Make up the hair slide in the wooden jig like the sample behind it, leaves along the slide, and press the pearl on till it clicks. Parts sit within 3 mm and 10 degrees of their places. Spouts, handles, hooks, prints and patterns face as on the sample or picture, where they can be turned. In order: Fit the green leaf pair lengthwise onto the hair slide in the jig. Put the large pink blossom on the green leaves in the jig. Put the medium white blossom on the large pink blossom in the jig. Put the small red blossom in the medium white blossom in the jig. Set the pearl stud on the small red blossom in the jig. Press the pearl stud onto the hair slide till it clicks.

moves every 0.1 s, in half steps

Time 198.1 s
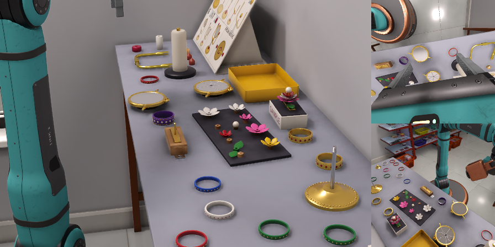C523 R448600679500600500478500598110

R497498497
R502500490500502497500
R512504480501506494500
R528512459502508490500
R544520437502510490500
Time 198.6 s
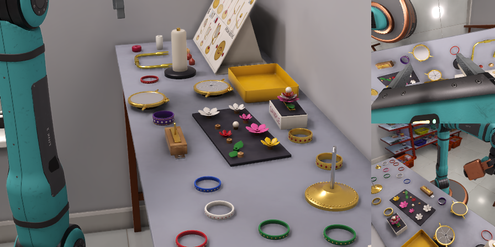C523 R450602676503600500481500598110

R558528416503510487500
R569534401503512487500
R574538395501512486500
R577540392501514486500
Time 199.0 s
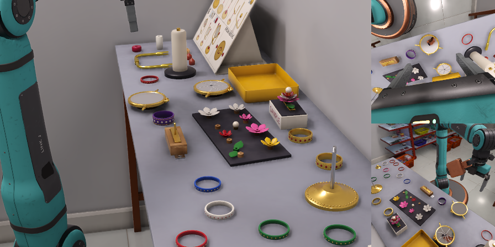C523 R462608661510600501488500599110

R577540392500514484500
R576540391500514484500
R577538389500514484500
R579538391500514484500
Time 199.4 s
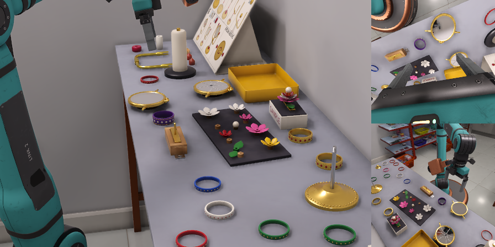C523 R476615642518598501496500600110

R579540391499514483500
R577540392499514483500
R577540392499514483500
R577538392499516483500
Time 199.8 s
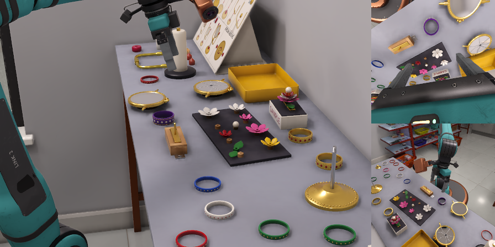C523 R490623623527596499505500600110

R577540392499516483500
R577540392496516483500
R577540392496514483500
R577540392496514483500
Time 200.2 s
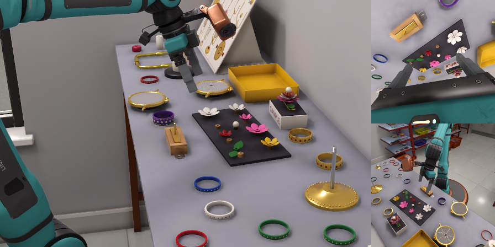C523 R504630604535593495514500599110

R577542392497514484500
R577548395496514485500
R572554402496514485500
R565558410494514484500
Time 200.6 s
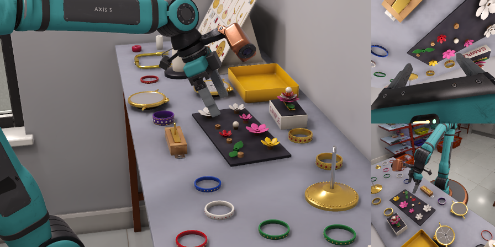C523 R517639586543590491522500598110

R549562431496512485500
R533564452494512487500
R516556476495510488500
R504544489495510488500
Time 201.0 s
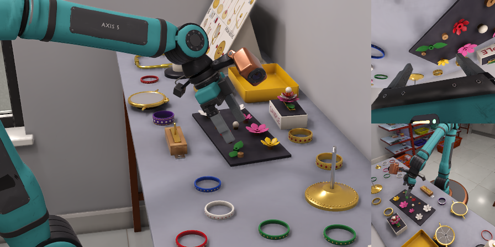C523 R525650576549586485529500596110

R500524497498508491500
hold
R500502500499502498500
hold
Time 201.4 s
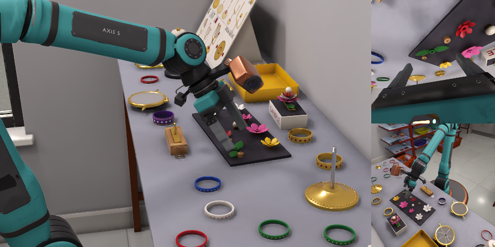C523 R525654575551584482533500594110

hold
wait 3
R496496498
hold
hold
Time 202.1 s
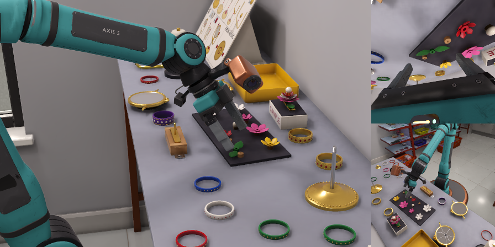C523 R525654575551584482533500594110

hold
R500500500
R503508500
R507518502501500502500
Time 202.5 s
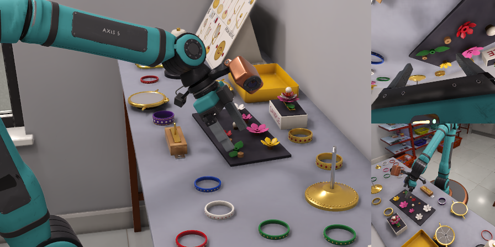C523 R525654575551584482533500594110

R507528502503500503500
R503530500
R499524498501500502500
R497516500
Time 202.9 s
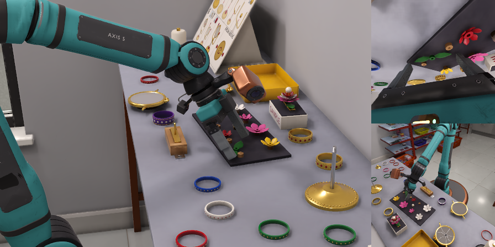C523 R526660575550585483533500594110

hold
hold
hold
R499498498500500500477
hold
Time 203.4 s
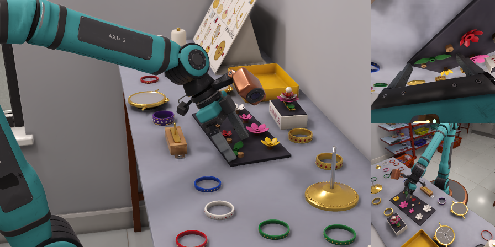C523 R526660576550585483533500594110

hold
hold
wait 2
R498486501
R496472501500498500500
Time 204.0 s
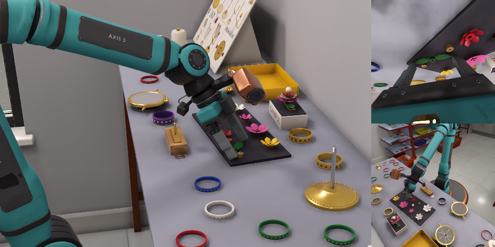C523 R526660575550585483533500594091

R487448506500492500500
R472432510500484500500
R444428523500476500500
R416438533500472500500
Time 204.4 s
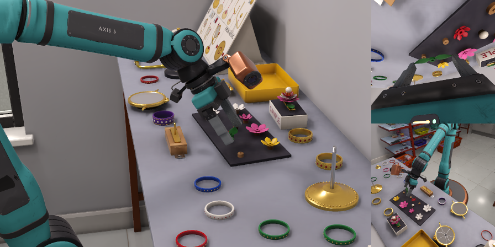C523 R522650577551585487525500597091

R394452544502468499500
R386464545502468499500
R391476544500466500500
R401484540501466502500
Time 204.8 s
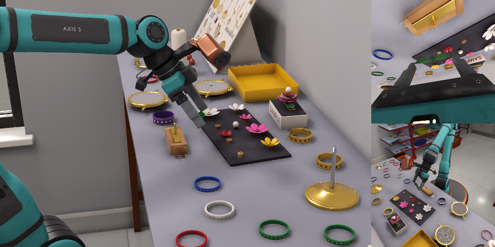C523 R503643585554584496506500600091

R419496533501468502500
R436508527501472502500
R460518517501478502500
R482520510501484502500
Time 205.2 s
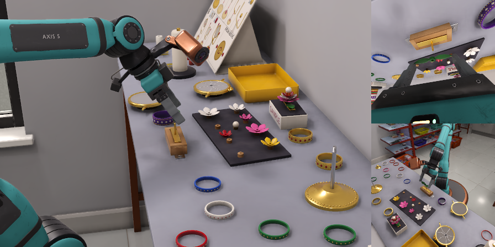C523 R491643590553585506488500599091

R495516504
hold
hold
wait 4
R500498503
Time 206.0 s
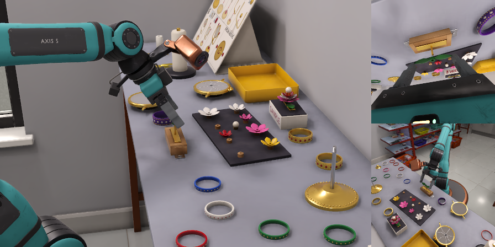C523 R490645590552585508484500599091

hold
hold
hold
R498504501
R500506503
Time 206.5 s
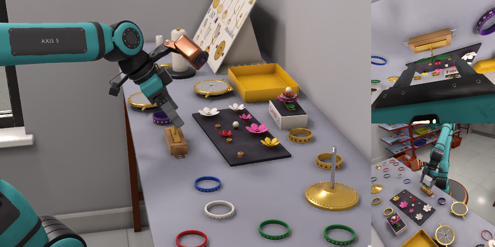C523 R490646590552585508485500599091

R500510503
R500508503
R498508501
R498508501
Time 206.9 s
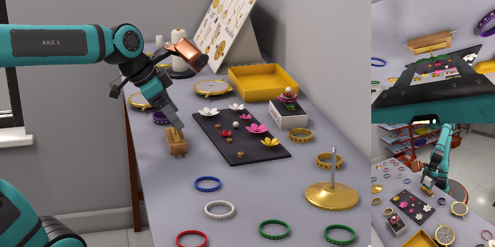C523 R490647591552585508485500599091

R500508500
R500510500
R500514500
R497520500
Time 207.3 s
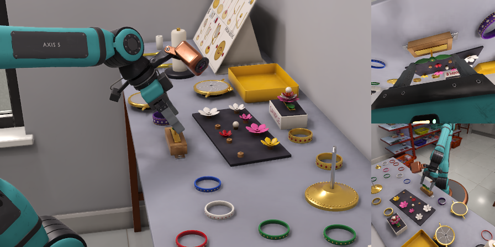C523 R490649591552585508485500599091

R498524501
R498524501
R500520500
R500516500
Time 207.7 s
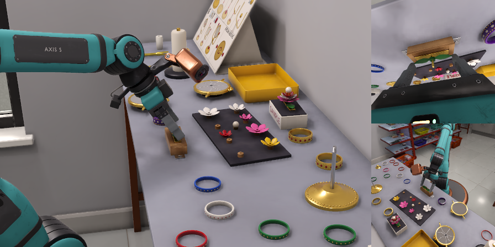C523 R490654591552585508484500599091

R500512500
R498508501500500500510
hold
hold
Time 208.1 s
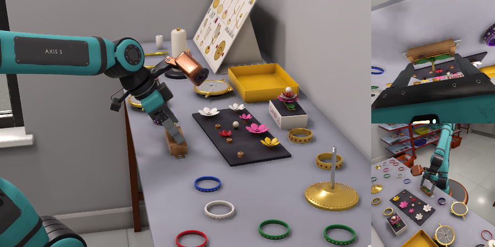C523 R490655591552585508484500599101

R500498500
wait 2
R500488500
R501474502
R513452503499498498500
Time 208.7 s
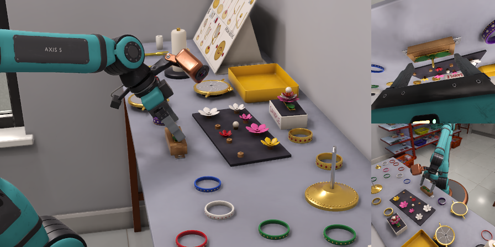C523 R490653591552585509484500599101

R531440506
R564446509499496498500
R595464515502496499473
R618486517502494499500
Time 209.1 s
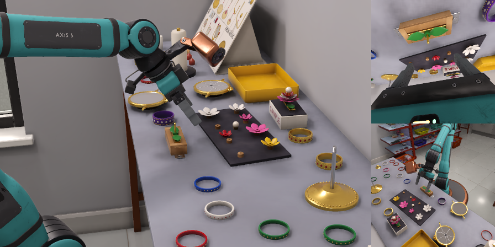C523 R499645592552585509482500598100

R625498519
R626506518499494498500
R623508517499494498500
R614510515500494497500
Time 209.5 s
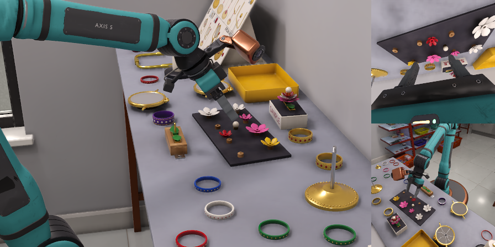C523 R522645596552585511479500598074

R601512513500496497500
R579518510500496497500
R559524508500494497500
R532526505
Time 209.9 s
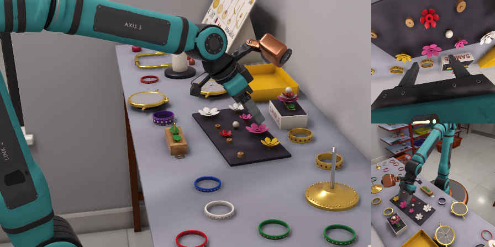C523 R539649598552584513475500597074

R513522503500496497500
R500512500
hold
R499500498
hold
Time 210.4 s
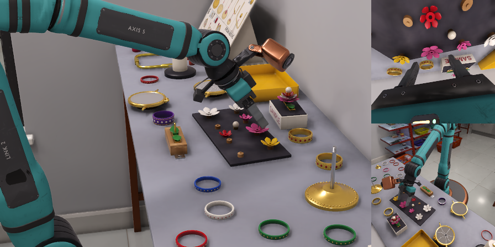C523 R540652598553584514474500597074

hold
R501506502
R504514502500500500497
R504522502
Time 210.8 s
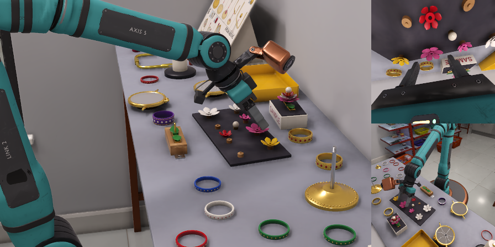C523 R540654598553584514474500597071

R503524500500498500497
R500518500
R500512500500500500497
R499506498
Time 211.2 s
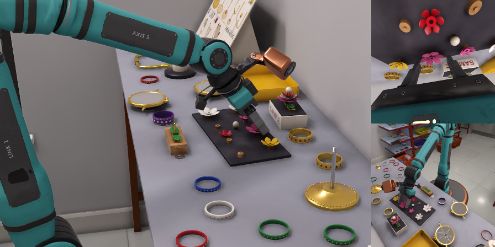C523 R541657598553584514474500596065

R497502500500500500497
hold
R497498500500500500497
hold
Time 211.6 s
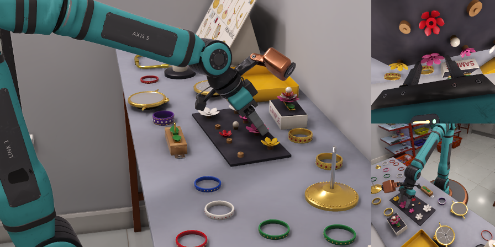C523 R540657598552584514474500596059

R499498498500500500497
hold
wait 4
R499496498
hold
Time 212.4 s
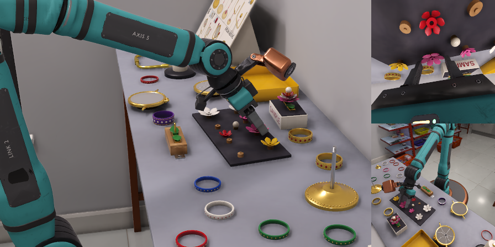C523 R541657598552584514473500596056

hold
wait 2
R497494500
R497486500
R494474499
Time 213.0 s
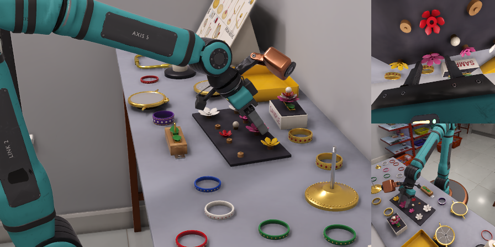C523 R540657598552584514473500596056

R482454497500502500500
R464440494
R429438489502504499500
R402450485502506499500
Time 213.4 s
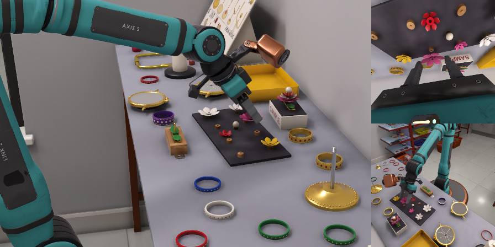C523 R535648597553584514475500597056

R381464482500506500500
R377474483500506500500
R375480481498506501500
R377480483500506500500
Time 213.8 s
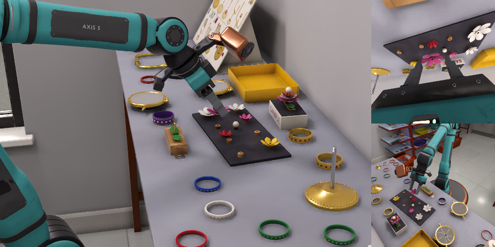C523 R514643594554584512479500598056

R384484482500506500500
R394490484501506502500
R415502488500506503500
R436512491500506503500
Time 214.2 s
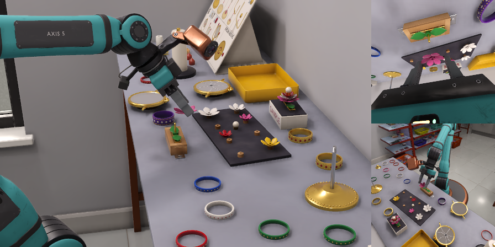C523 R496641591554583510482500598056

R462520495
R482520500
R494516502
hold
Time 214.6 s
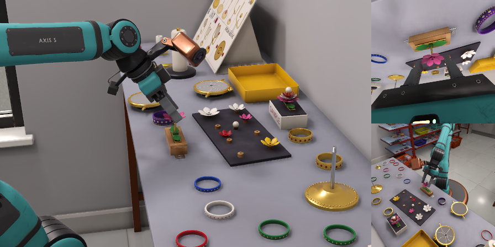C523 R490644590554584509484500599056

hold
R500498500
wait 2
R501502502
R501504502
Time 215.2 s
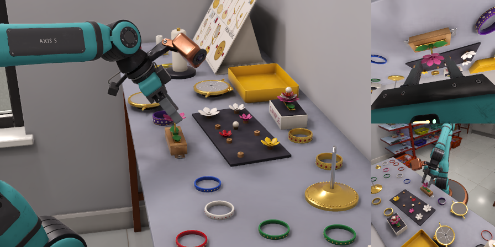C523 R490645590554584509484500599056

R501508502
R498508501
R498508501
R498508501
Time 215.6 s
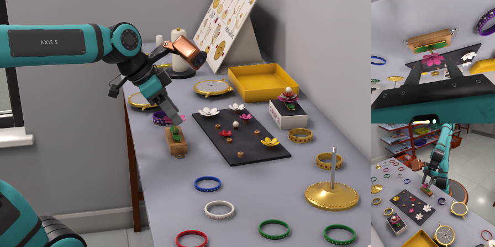C523 R490646591554584509484500599056

R500508500
R500510500
R500514500
R498520501
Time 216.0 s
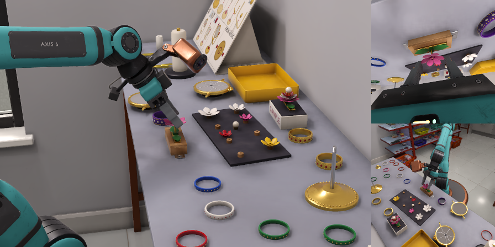C523 R490648591554584509484500599056

R498524501
R500522500
R500516500
R500510500500500500510
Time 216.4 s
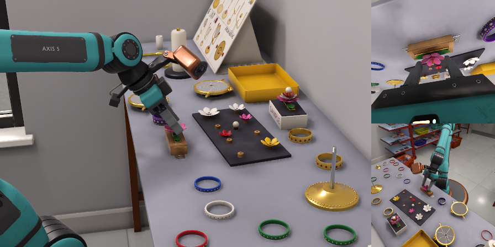C523 R490652591554584509484500599056

hold
hold
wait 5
R500500503
hold
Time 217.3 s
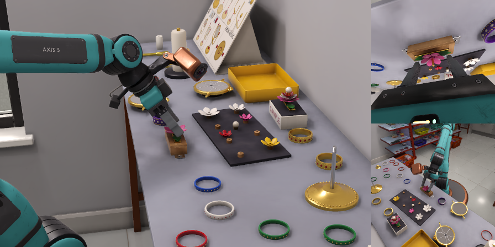C523 R490653591554584509484500599066

hold
hold
R500486500
R503472503
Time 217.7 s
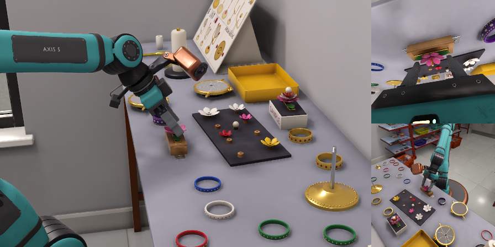C523 R490652591554584509484500599066

R518454519
R536450540
R562460568
R580480587500502500495
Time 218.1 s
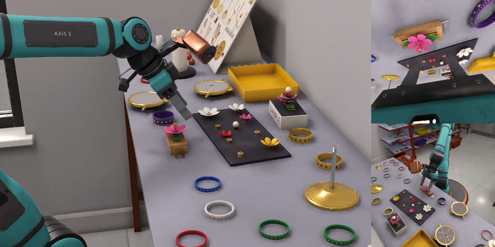C523 R497644599554584509484500599066

R590496597
R591504601
R591504601
R590506600500500497500
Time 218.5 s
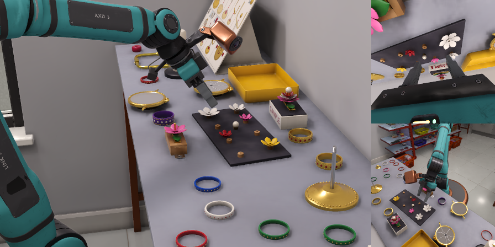C523 R514645617553584508485500599061

R585506593
R576510585
R563516570
R549522553502500499500
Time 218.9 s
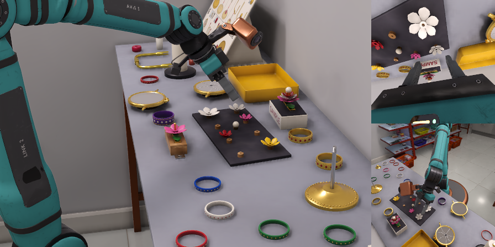C523 R526647630554584508485501599061

R527526530
R510522512
R500514500
hold
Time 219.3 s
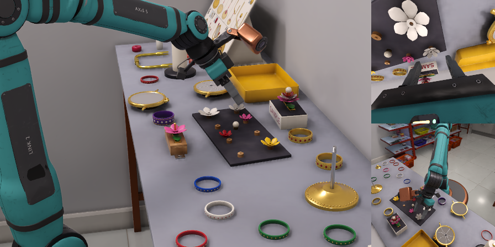C523 R530651634554584508485500599061

R499500498
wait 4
R497496497
hold
hold
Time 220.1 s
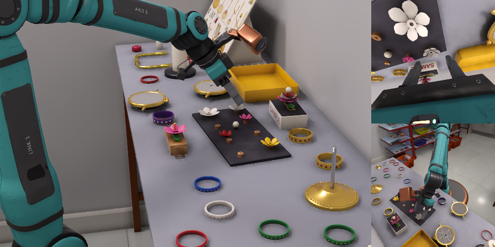C523 R530651634554584508485500599061

R503504497
R506514498500500500497
R506522498
R502524499
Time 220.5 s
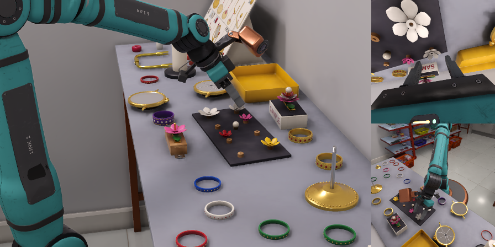C523 R531654634554584508485500599058

R499518498502500499497
R499512498
R499504498500500500497
hold
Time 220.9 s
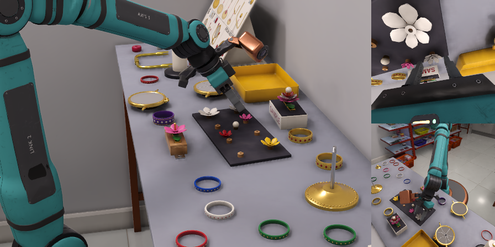C523 R531657634555583509485500599052

R499498498500500500497
hold
R499498498500500500497
hold
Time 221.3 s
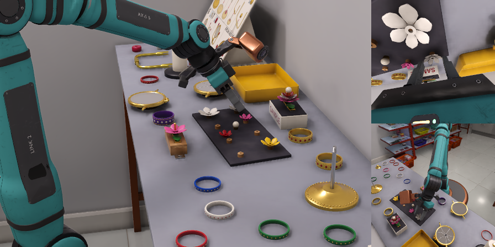C523 R531657634554583508485500599046

R499496498500500500497
hold
hold
R499498498
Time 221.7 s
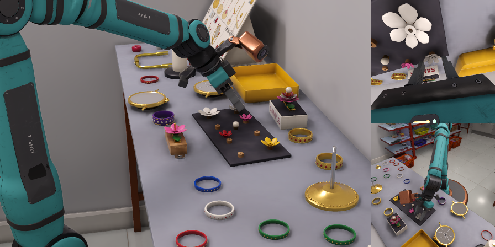C523 R531657634554584508485500599044

hold
R499496498
R499494498500500500497
R499486498500500500509
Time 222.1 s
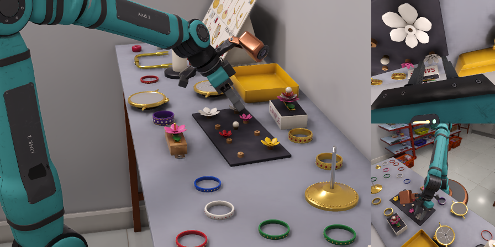C523 R531656634554584508485500599044

R497476497
R488456489500496500497
R475442476500492500496
R453440453502484499509
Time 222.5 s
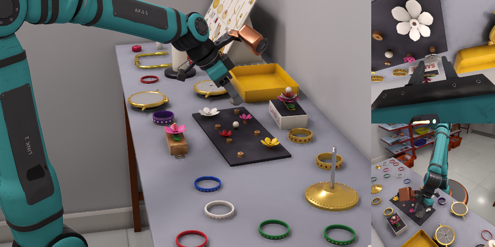C523 R529650632554584509483500599042

R436452431502480499497
R421466417502476499500
R415474412500476500500
R413480411498474501497
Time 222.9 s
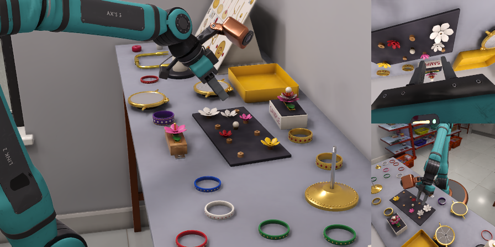C523 R517643619553583517470500595039

R413482411500474503500
R418482417501474502497
R444488445500482500500
R473494473500490500497
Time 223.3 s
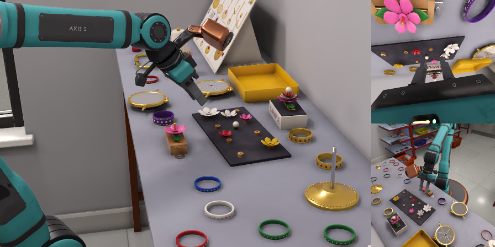C523 R503640605549583525456499590033

hold
R501500502498500501497
hold
R500498500500502500497
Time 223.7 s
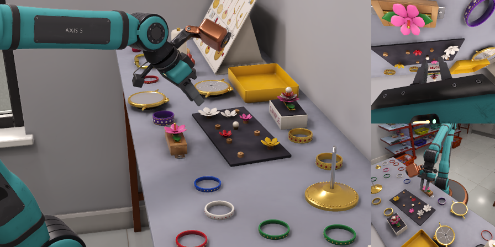C523 R502641604549584525455499589027

hold
R500498500500500500497
hold
R498498501500500500497
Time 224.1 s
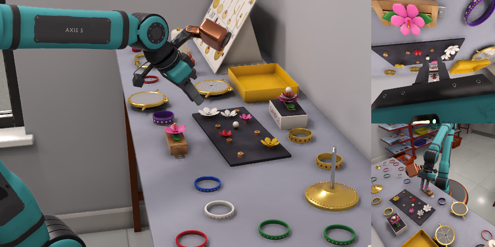C523 R502641604549584525455499589021

hold
R499498498500500500497
hold
R500500500500500500497
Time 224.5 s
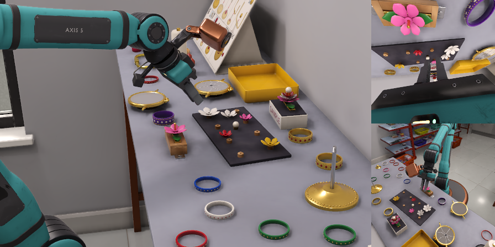C523 R502641604549584525455499589015

hold
R498498501500500500497
hold
R497498500500500500497
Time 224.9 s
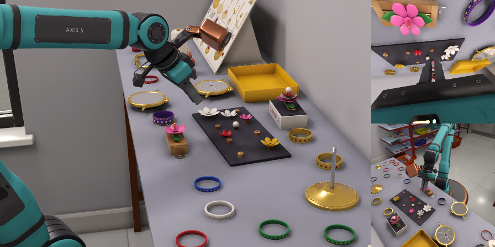C523 R502641604548584525455499589008

hold
R500498500500500500540
R504498505500502500540
R510500512500506500540
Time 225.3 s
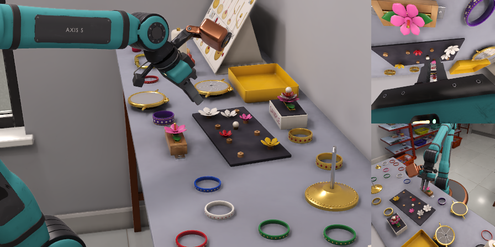C523 R503641604548584525455499589025

R523508528499512498530
R538518543499514498500
R554530559500516500500
R564536571500516500500
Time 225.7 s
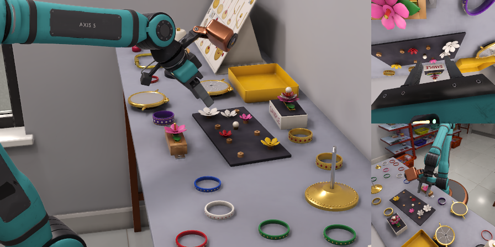C523 R509643611551584521462500593055

R565538573500516500500
R560536570500516500500
R550530557500514500500
R540524545500514500500
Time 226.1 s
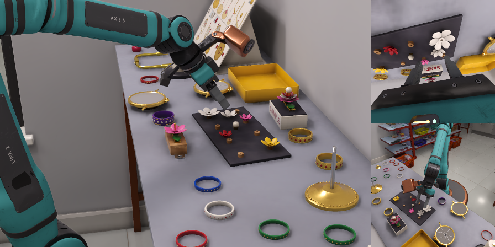C523 R520650624552584515472500596055

R527518530499514498500
R517514517500514497500
R506508508
hold
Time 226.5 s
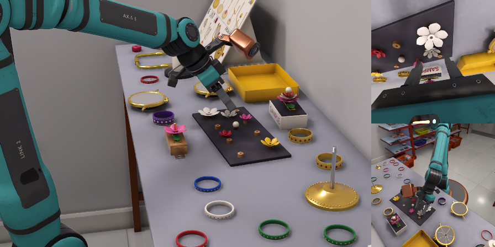C523 R524653628554584511479500598055

hold
hold
R502506499
R504514499
R506522501498498501500
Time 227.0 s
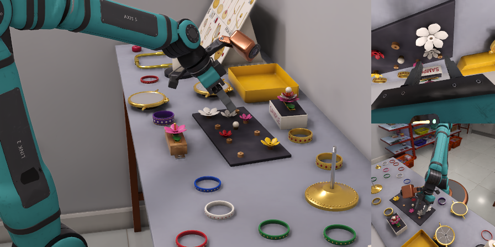C523 R524655628554583511480500598055

R503522500498498501497
R500518500
R499512498
R499506498500500500497
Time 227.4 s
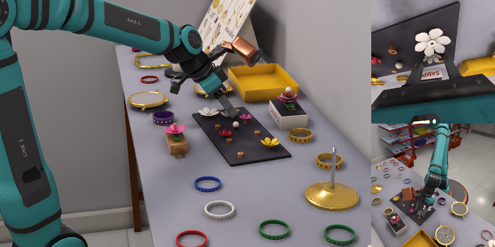C523 R525658628553584511479501598052

hold
R499498498500500500497
hold
R499498498502500499497
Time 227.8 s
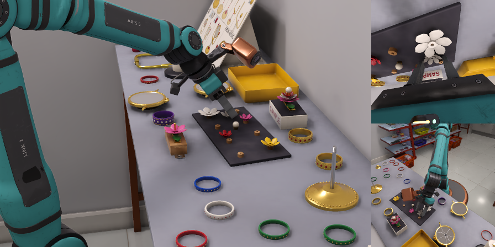C523 R525659628553584511479501598046

hold
hold
R497496500
R497494500
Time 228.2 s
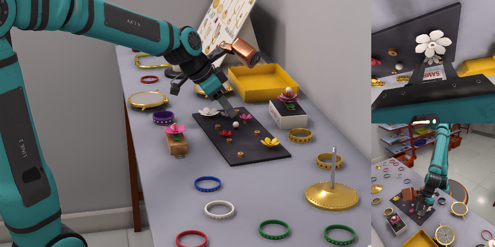C523 R525659628554584511479500598043

R499484498
R497472497
R491450489500494500500
R477434478500488500500
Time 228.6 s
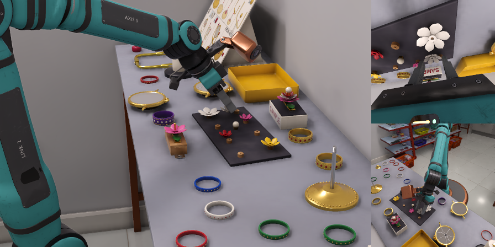C523 R525655628553584512478500598043

R453432453500482500500
R433442431500478500500
R419458414500476500500
R412468409500474500500
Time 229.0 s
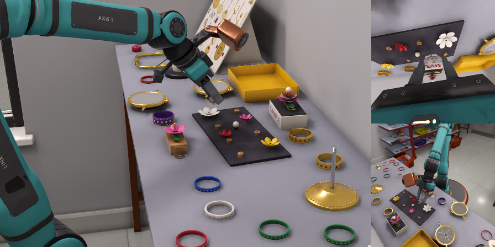C523 R515645617552584518466500594043

R412476409498472501500
R411478410498472501500
R417482415498472501500
R424486423500474500500
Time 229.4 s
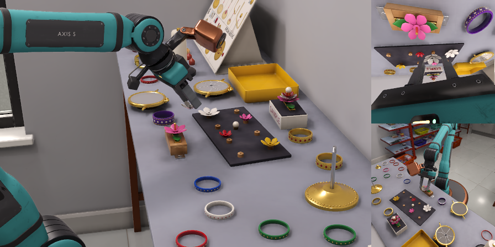C523 R499641601547584526451501587043

R438498437500474500500
R452510454500478500500
R473520473498482501500
R487522487
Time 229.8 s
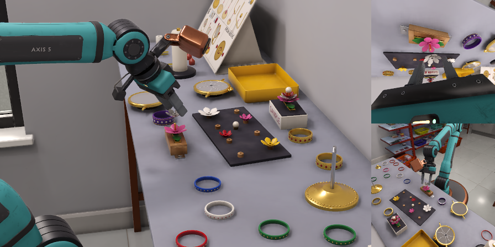C523 R490642592543584534438501578043

R497516497498494501500
hold
hold
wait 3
R501500502
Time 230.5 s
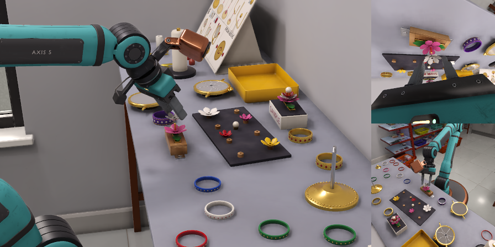C523 R489644592542584534436501577043

hold
R501500502
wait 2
R500502500
R500506500
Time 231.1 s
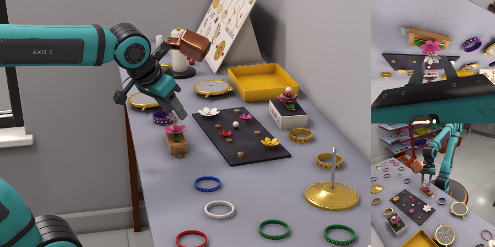C523 R490644592542584534436501577043

R500508500
R500508500
R500508500
R500508500
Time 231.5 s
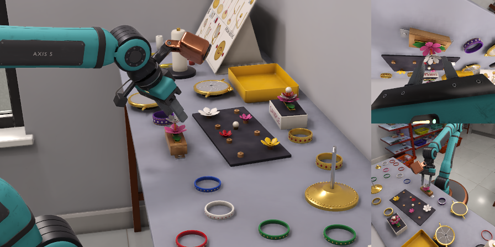C523 R490646592542584534436501577043

R500508500
R498508501
R498514501
R500520500
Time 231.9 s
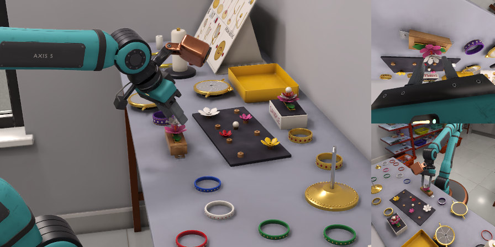C523 R490647592542584534436501577043

R500520500
R500516500500500500511
hold
hold
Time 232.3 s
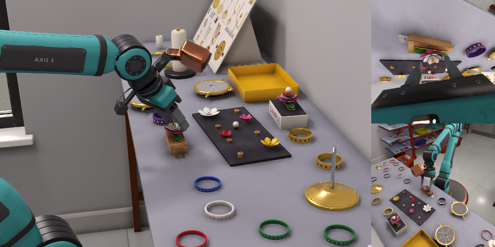C523 R490651592542584534436501577054

hold
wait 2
R500488500
R504478502500498500500
R525468505500488500500
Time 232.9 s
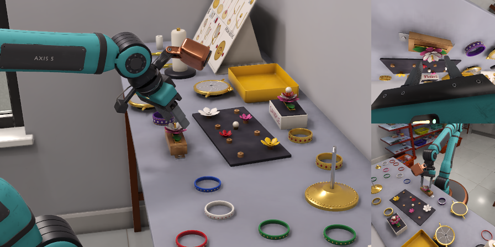C523 R490648592542584534436501577054

R555470509500478500495
R588482516498470501500
R607500520498468501500
R610514520498464501500
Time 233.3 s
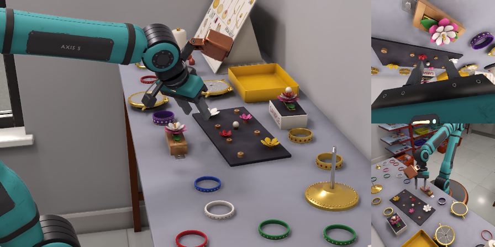C523 R505646595534585540423501564049

R601520518500464500500
R578526513500464500500
R555530509500464500500
R528528506501466502500
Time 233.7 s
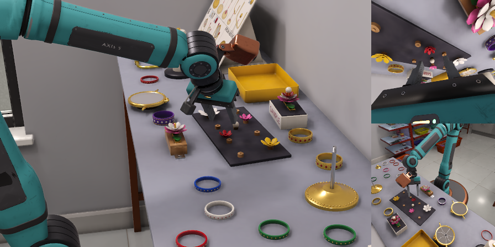C523 R519651597524585547411500545049

R510522502501470502500
R500512500
R497506500500492500500
hold
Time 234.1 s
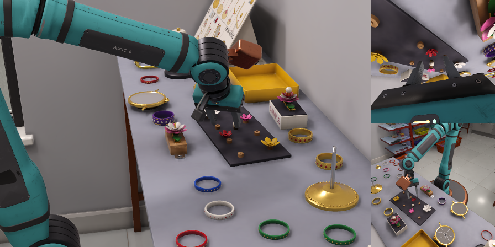C523 R519654597518585549406500535049

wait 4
R499496498
hold
hold
hold
R500506503
R499514506
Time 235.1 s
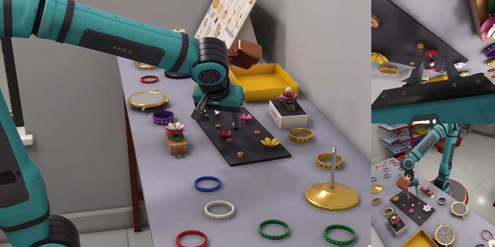C523 R519654597518585549406500535049

R499524506
R497524503
R497520500
R499514498
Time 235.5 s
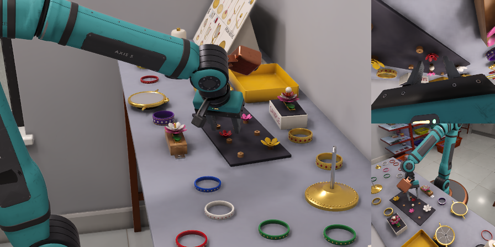C523 R519658598518585549406500535049

R500506500
hold
hold
R497498500500500500476
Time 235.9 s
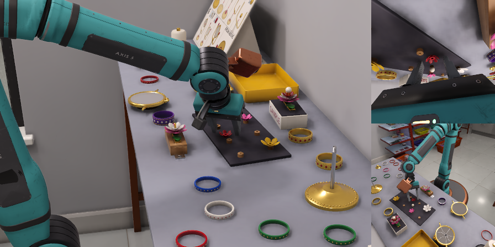C523 R520659598518585549406500535049

hold
hold
hold
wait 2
R499484498
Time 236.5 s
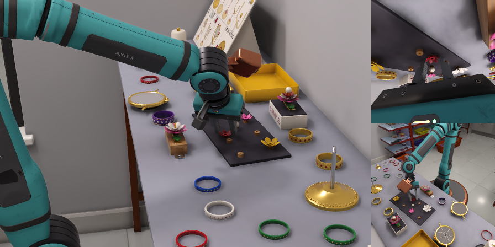C523 R519659598518585549406500535032

R496468498
R483444496
R464428494
R429424486
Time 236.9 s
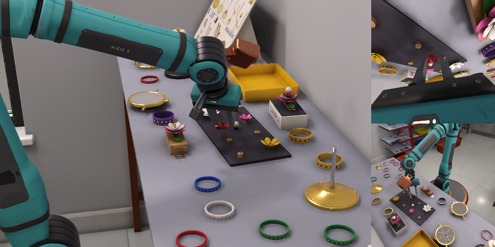C523 R517651598518585549406500535032

R399432482
R384450479
R387466479
R404486481501498502500
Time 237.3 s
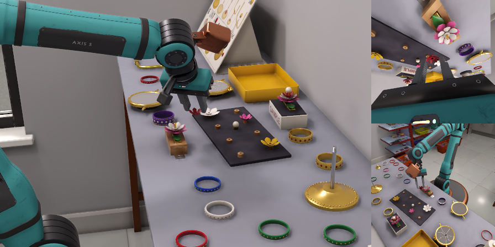C523 R499642594519585549407500536032

R423500486
R453514490
R478520495
R496516498500500500500
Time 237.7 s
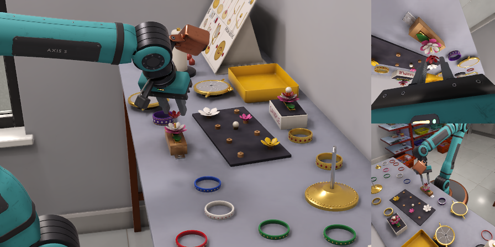C523 R489642592518585550406500535032

hold
hold
hold
R500502500498502501500
R500504500497502500500
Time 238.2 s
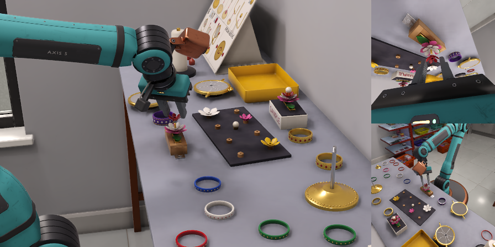C523 R489644592518585550406499535032

R500508500497502500500
R500508500
R500508500
R500508500
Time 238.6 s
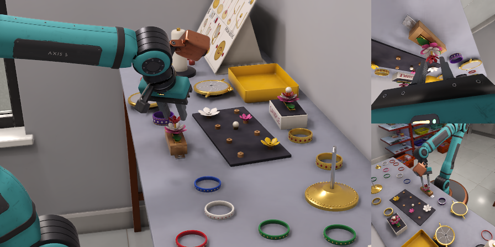C523 R489646592519585549407500536032

R498508501
R498508501
R497510500
R499512498
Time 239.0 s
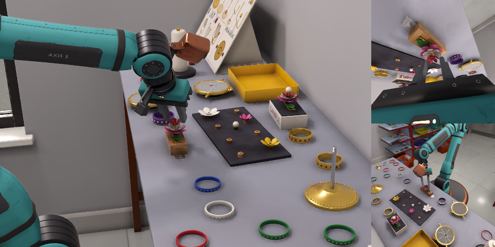C523 R489647592519585549407500536032

R499512498
R500508500500500500510
hold
R500500500
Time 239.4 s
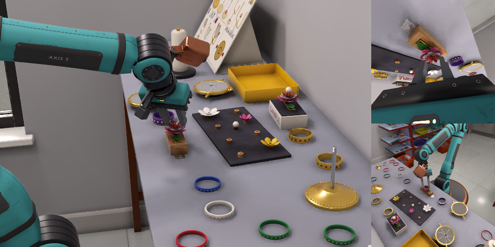C523 R489649592519585549407500536032

hold
hold
hold
hold
hold
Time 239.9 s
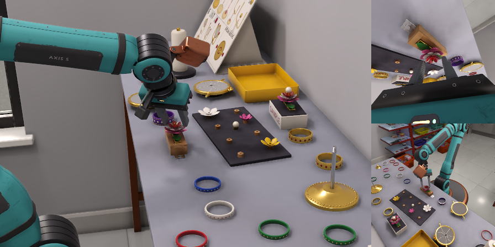C523 R489649592519585549407500536042

R500488500
R504478502500502500500
R527472511500512500500
R552476522500522500500
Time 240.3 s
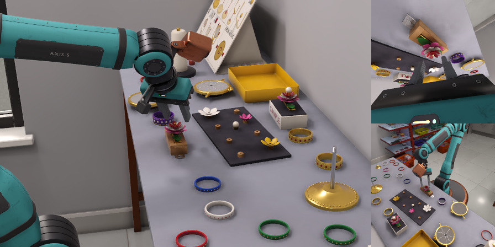C523 R491646593520585548408500539042

R583488535500530500500
R600498542500536500490
R609508547502540499500
R609510547502542499500
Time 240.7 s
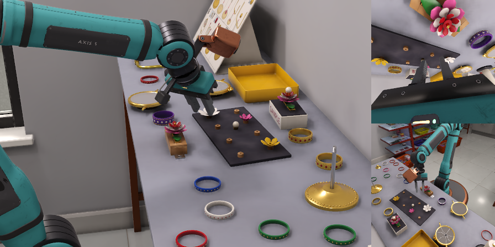C523 R509646601530585542419499559032

R601514541502542496500
R590516537500542497500
R570522528502542496500
R551526520500540497500
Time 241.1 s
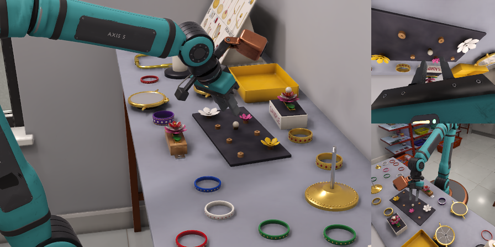C523 R524650607541585534437500577032

R526526510500538497500
R511522501500532497500
R502512499500522497500
hold
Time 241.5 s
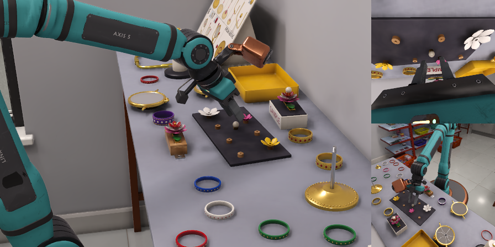C523 R527653608547584526452500588032

hold
hold
R500506500
R503514500
R504522502
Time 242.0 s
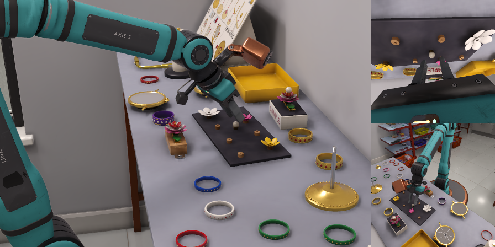C523 R527654608547584525452501588032

R501524502
R500520500
R497514500
hold
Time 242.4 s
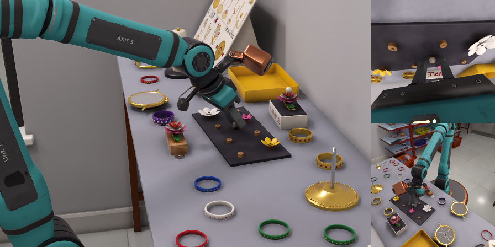C523 R528659608547584525452501588032

hold
hold
R499498498500500500468
hold
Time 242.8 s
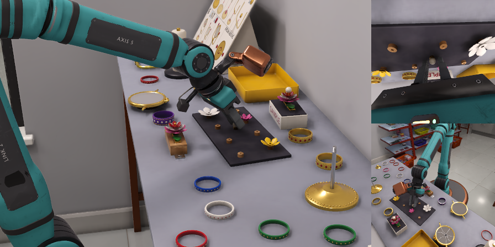C523 R527659608547584525452501588024

hold
hold
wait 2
R500486500
R497470500
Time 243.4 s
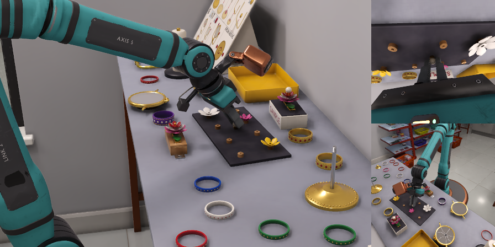C523 R528659608547584525452501588015

R485446494500498500500
R466430487500494500500
R436428473500490500500
R407438460500488500500
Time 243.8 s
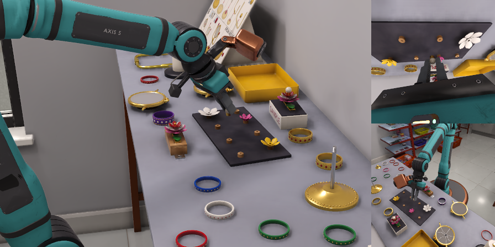C523 R523648606546585527449501586015

R388454450500488500500
R381466447500488500500
R387476451500488500500
R396482456500488500500
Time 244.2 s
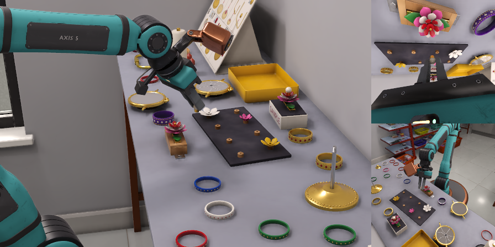C523 R500641596545584531442501582015

R414494465500488500500
R433506472498490501500
R460518483498492501500
R482520491
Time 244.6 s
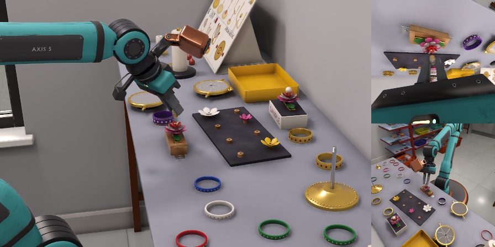C523 R489642591543584533437501578015

R496516498
hold
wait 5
R501500502
hold
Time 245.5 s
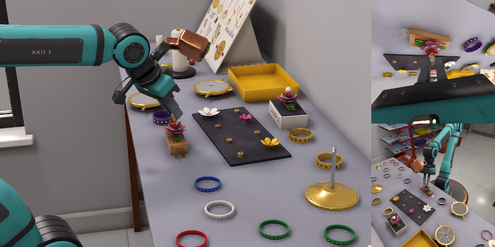C523 R489644591542584533437501578015

hold
R500498500
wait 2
R500502500
R500506500
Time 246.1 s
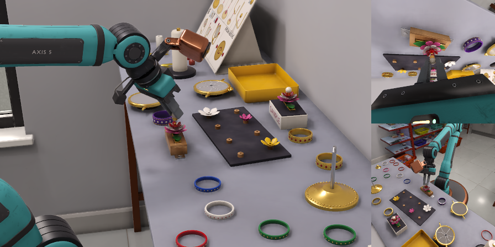C523 R489644591542584533437501578015

R500508500
R500508500
R500508500
R500508500
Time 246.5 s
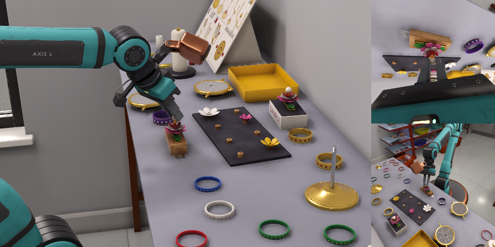C523 R490646591542584533437501578015

R500508500
R498508501
R498506501
hold
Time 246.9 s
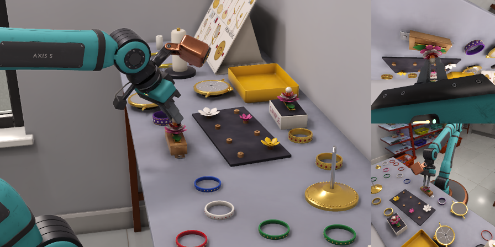C523 R489647592542584533437501578015

hold
R500500500500498500513
hold
hold
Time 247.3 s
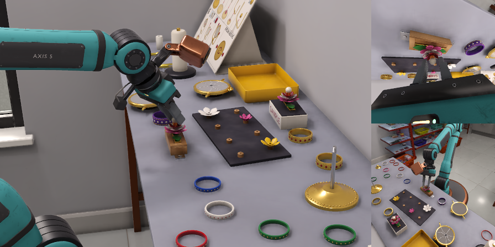C523 R489647591542584533437501577028

hold
R500498500
R500492500502500499500
R500484500503500497500
R500474500
R500468500503500497500
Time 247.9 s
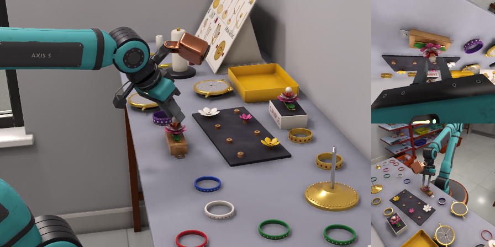C523 R489645591543584534437501577028

R501474502505500496500
R503486503
hold
R501498502
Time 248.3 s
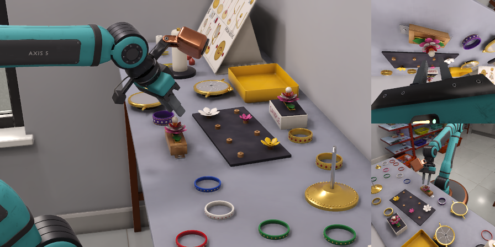C523 R490642592544582536437500577028

hold
R500498500500500500472
hold
hold
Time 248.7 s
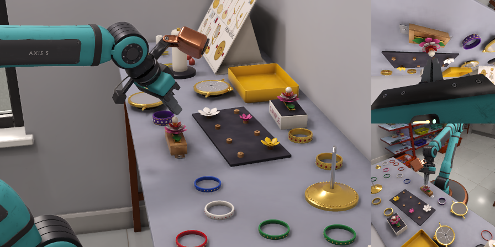C523 R490642592544582536437500577003

hold
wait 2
R498502501
R498506501
R500510500
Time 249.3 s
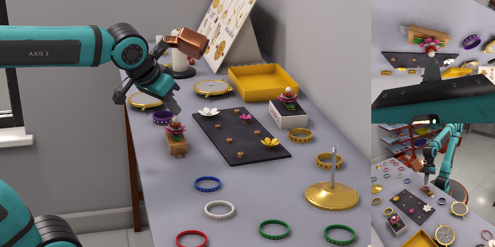C523 R490643592544582536437500577000

R500512500
R500514500
R500514500
R500520500
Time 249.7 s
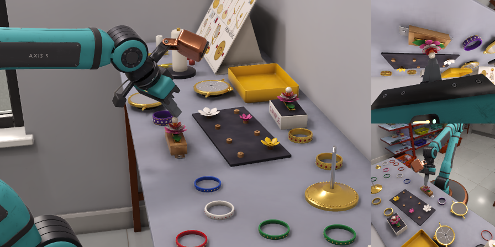C523 R490644592545582536437500577000

R500524500
R500528500
R501528502
R503530503
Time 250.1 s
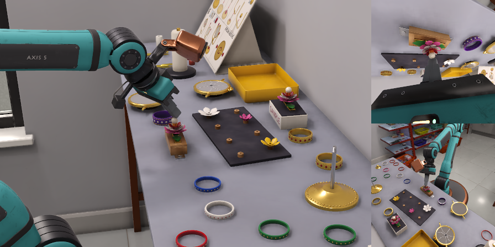C523 R489644592546581537437501577000

hold
hold
R503520503
R501506502
R500482500
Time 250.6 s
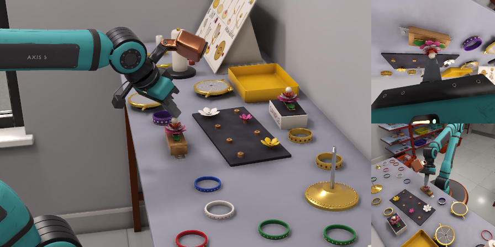C523 R490644592545581537437501577000

R493456495500500503540
R479436484498500501540
R463434471500500500540
R456448466500502500540
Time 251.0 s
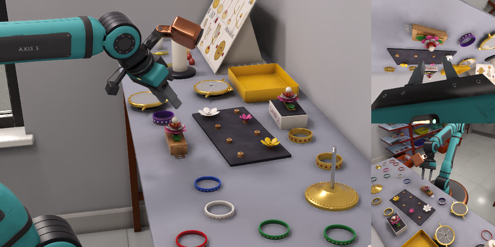C523 R486634588545582536437500577053

R459462469500502500540
R471476477500500500524
R480486485
R491494492
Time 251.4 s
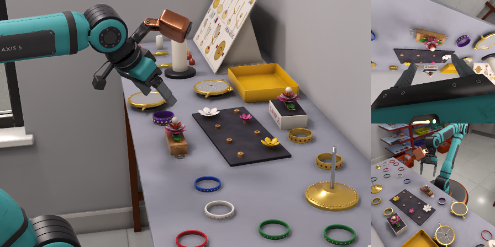C523 R481630584545582536437500577088

hold
hold
hold
hold
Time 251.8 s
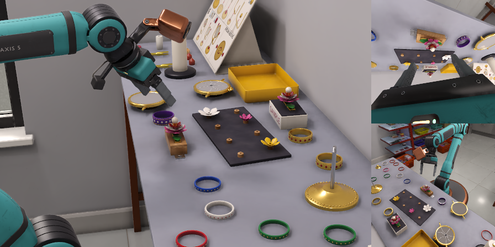C523 R480630584545582536437500577088

hold
hold
hold
hold
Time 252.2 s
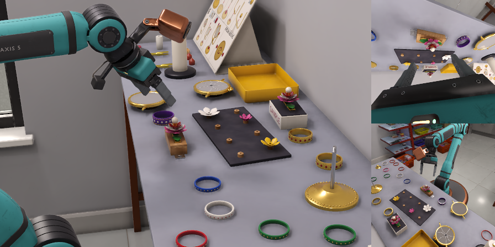C523 R480630584545582536437500577088

done
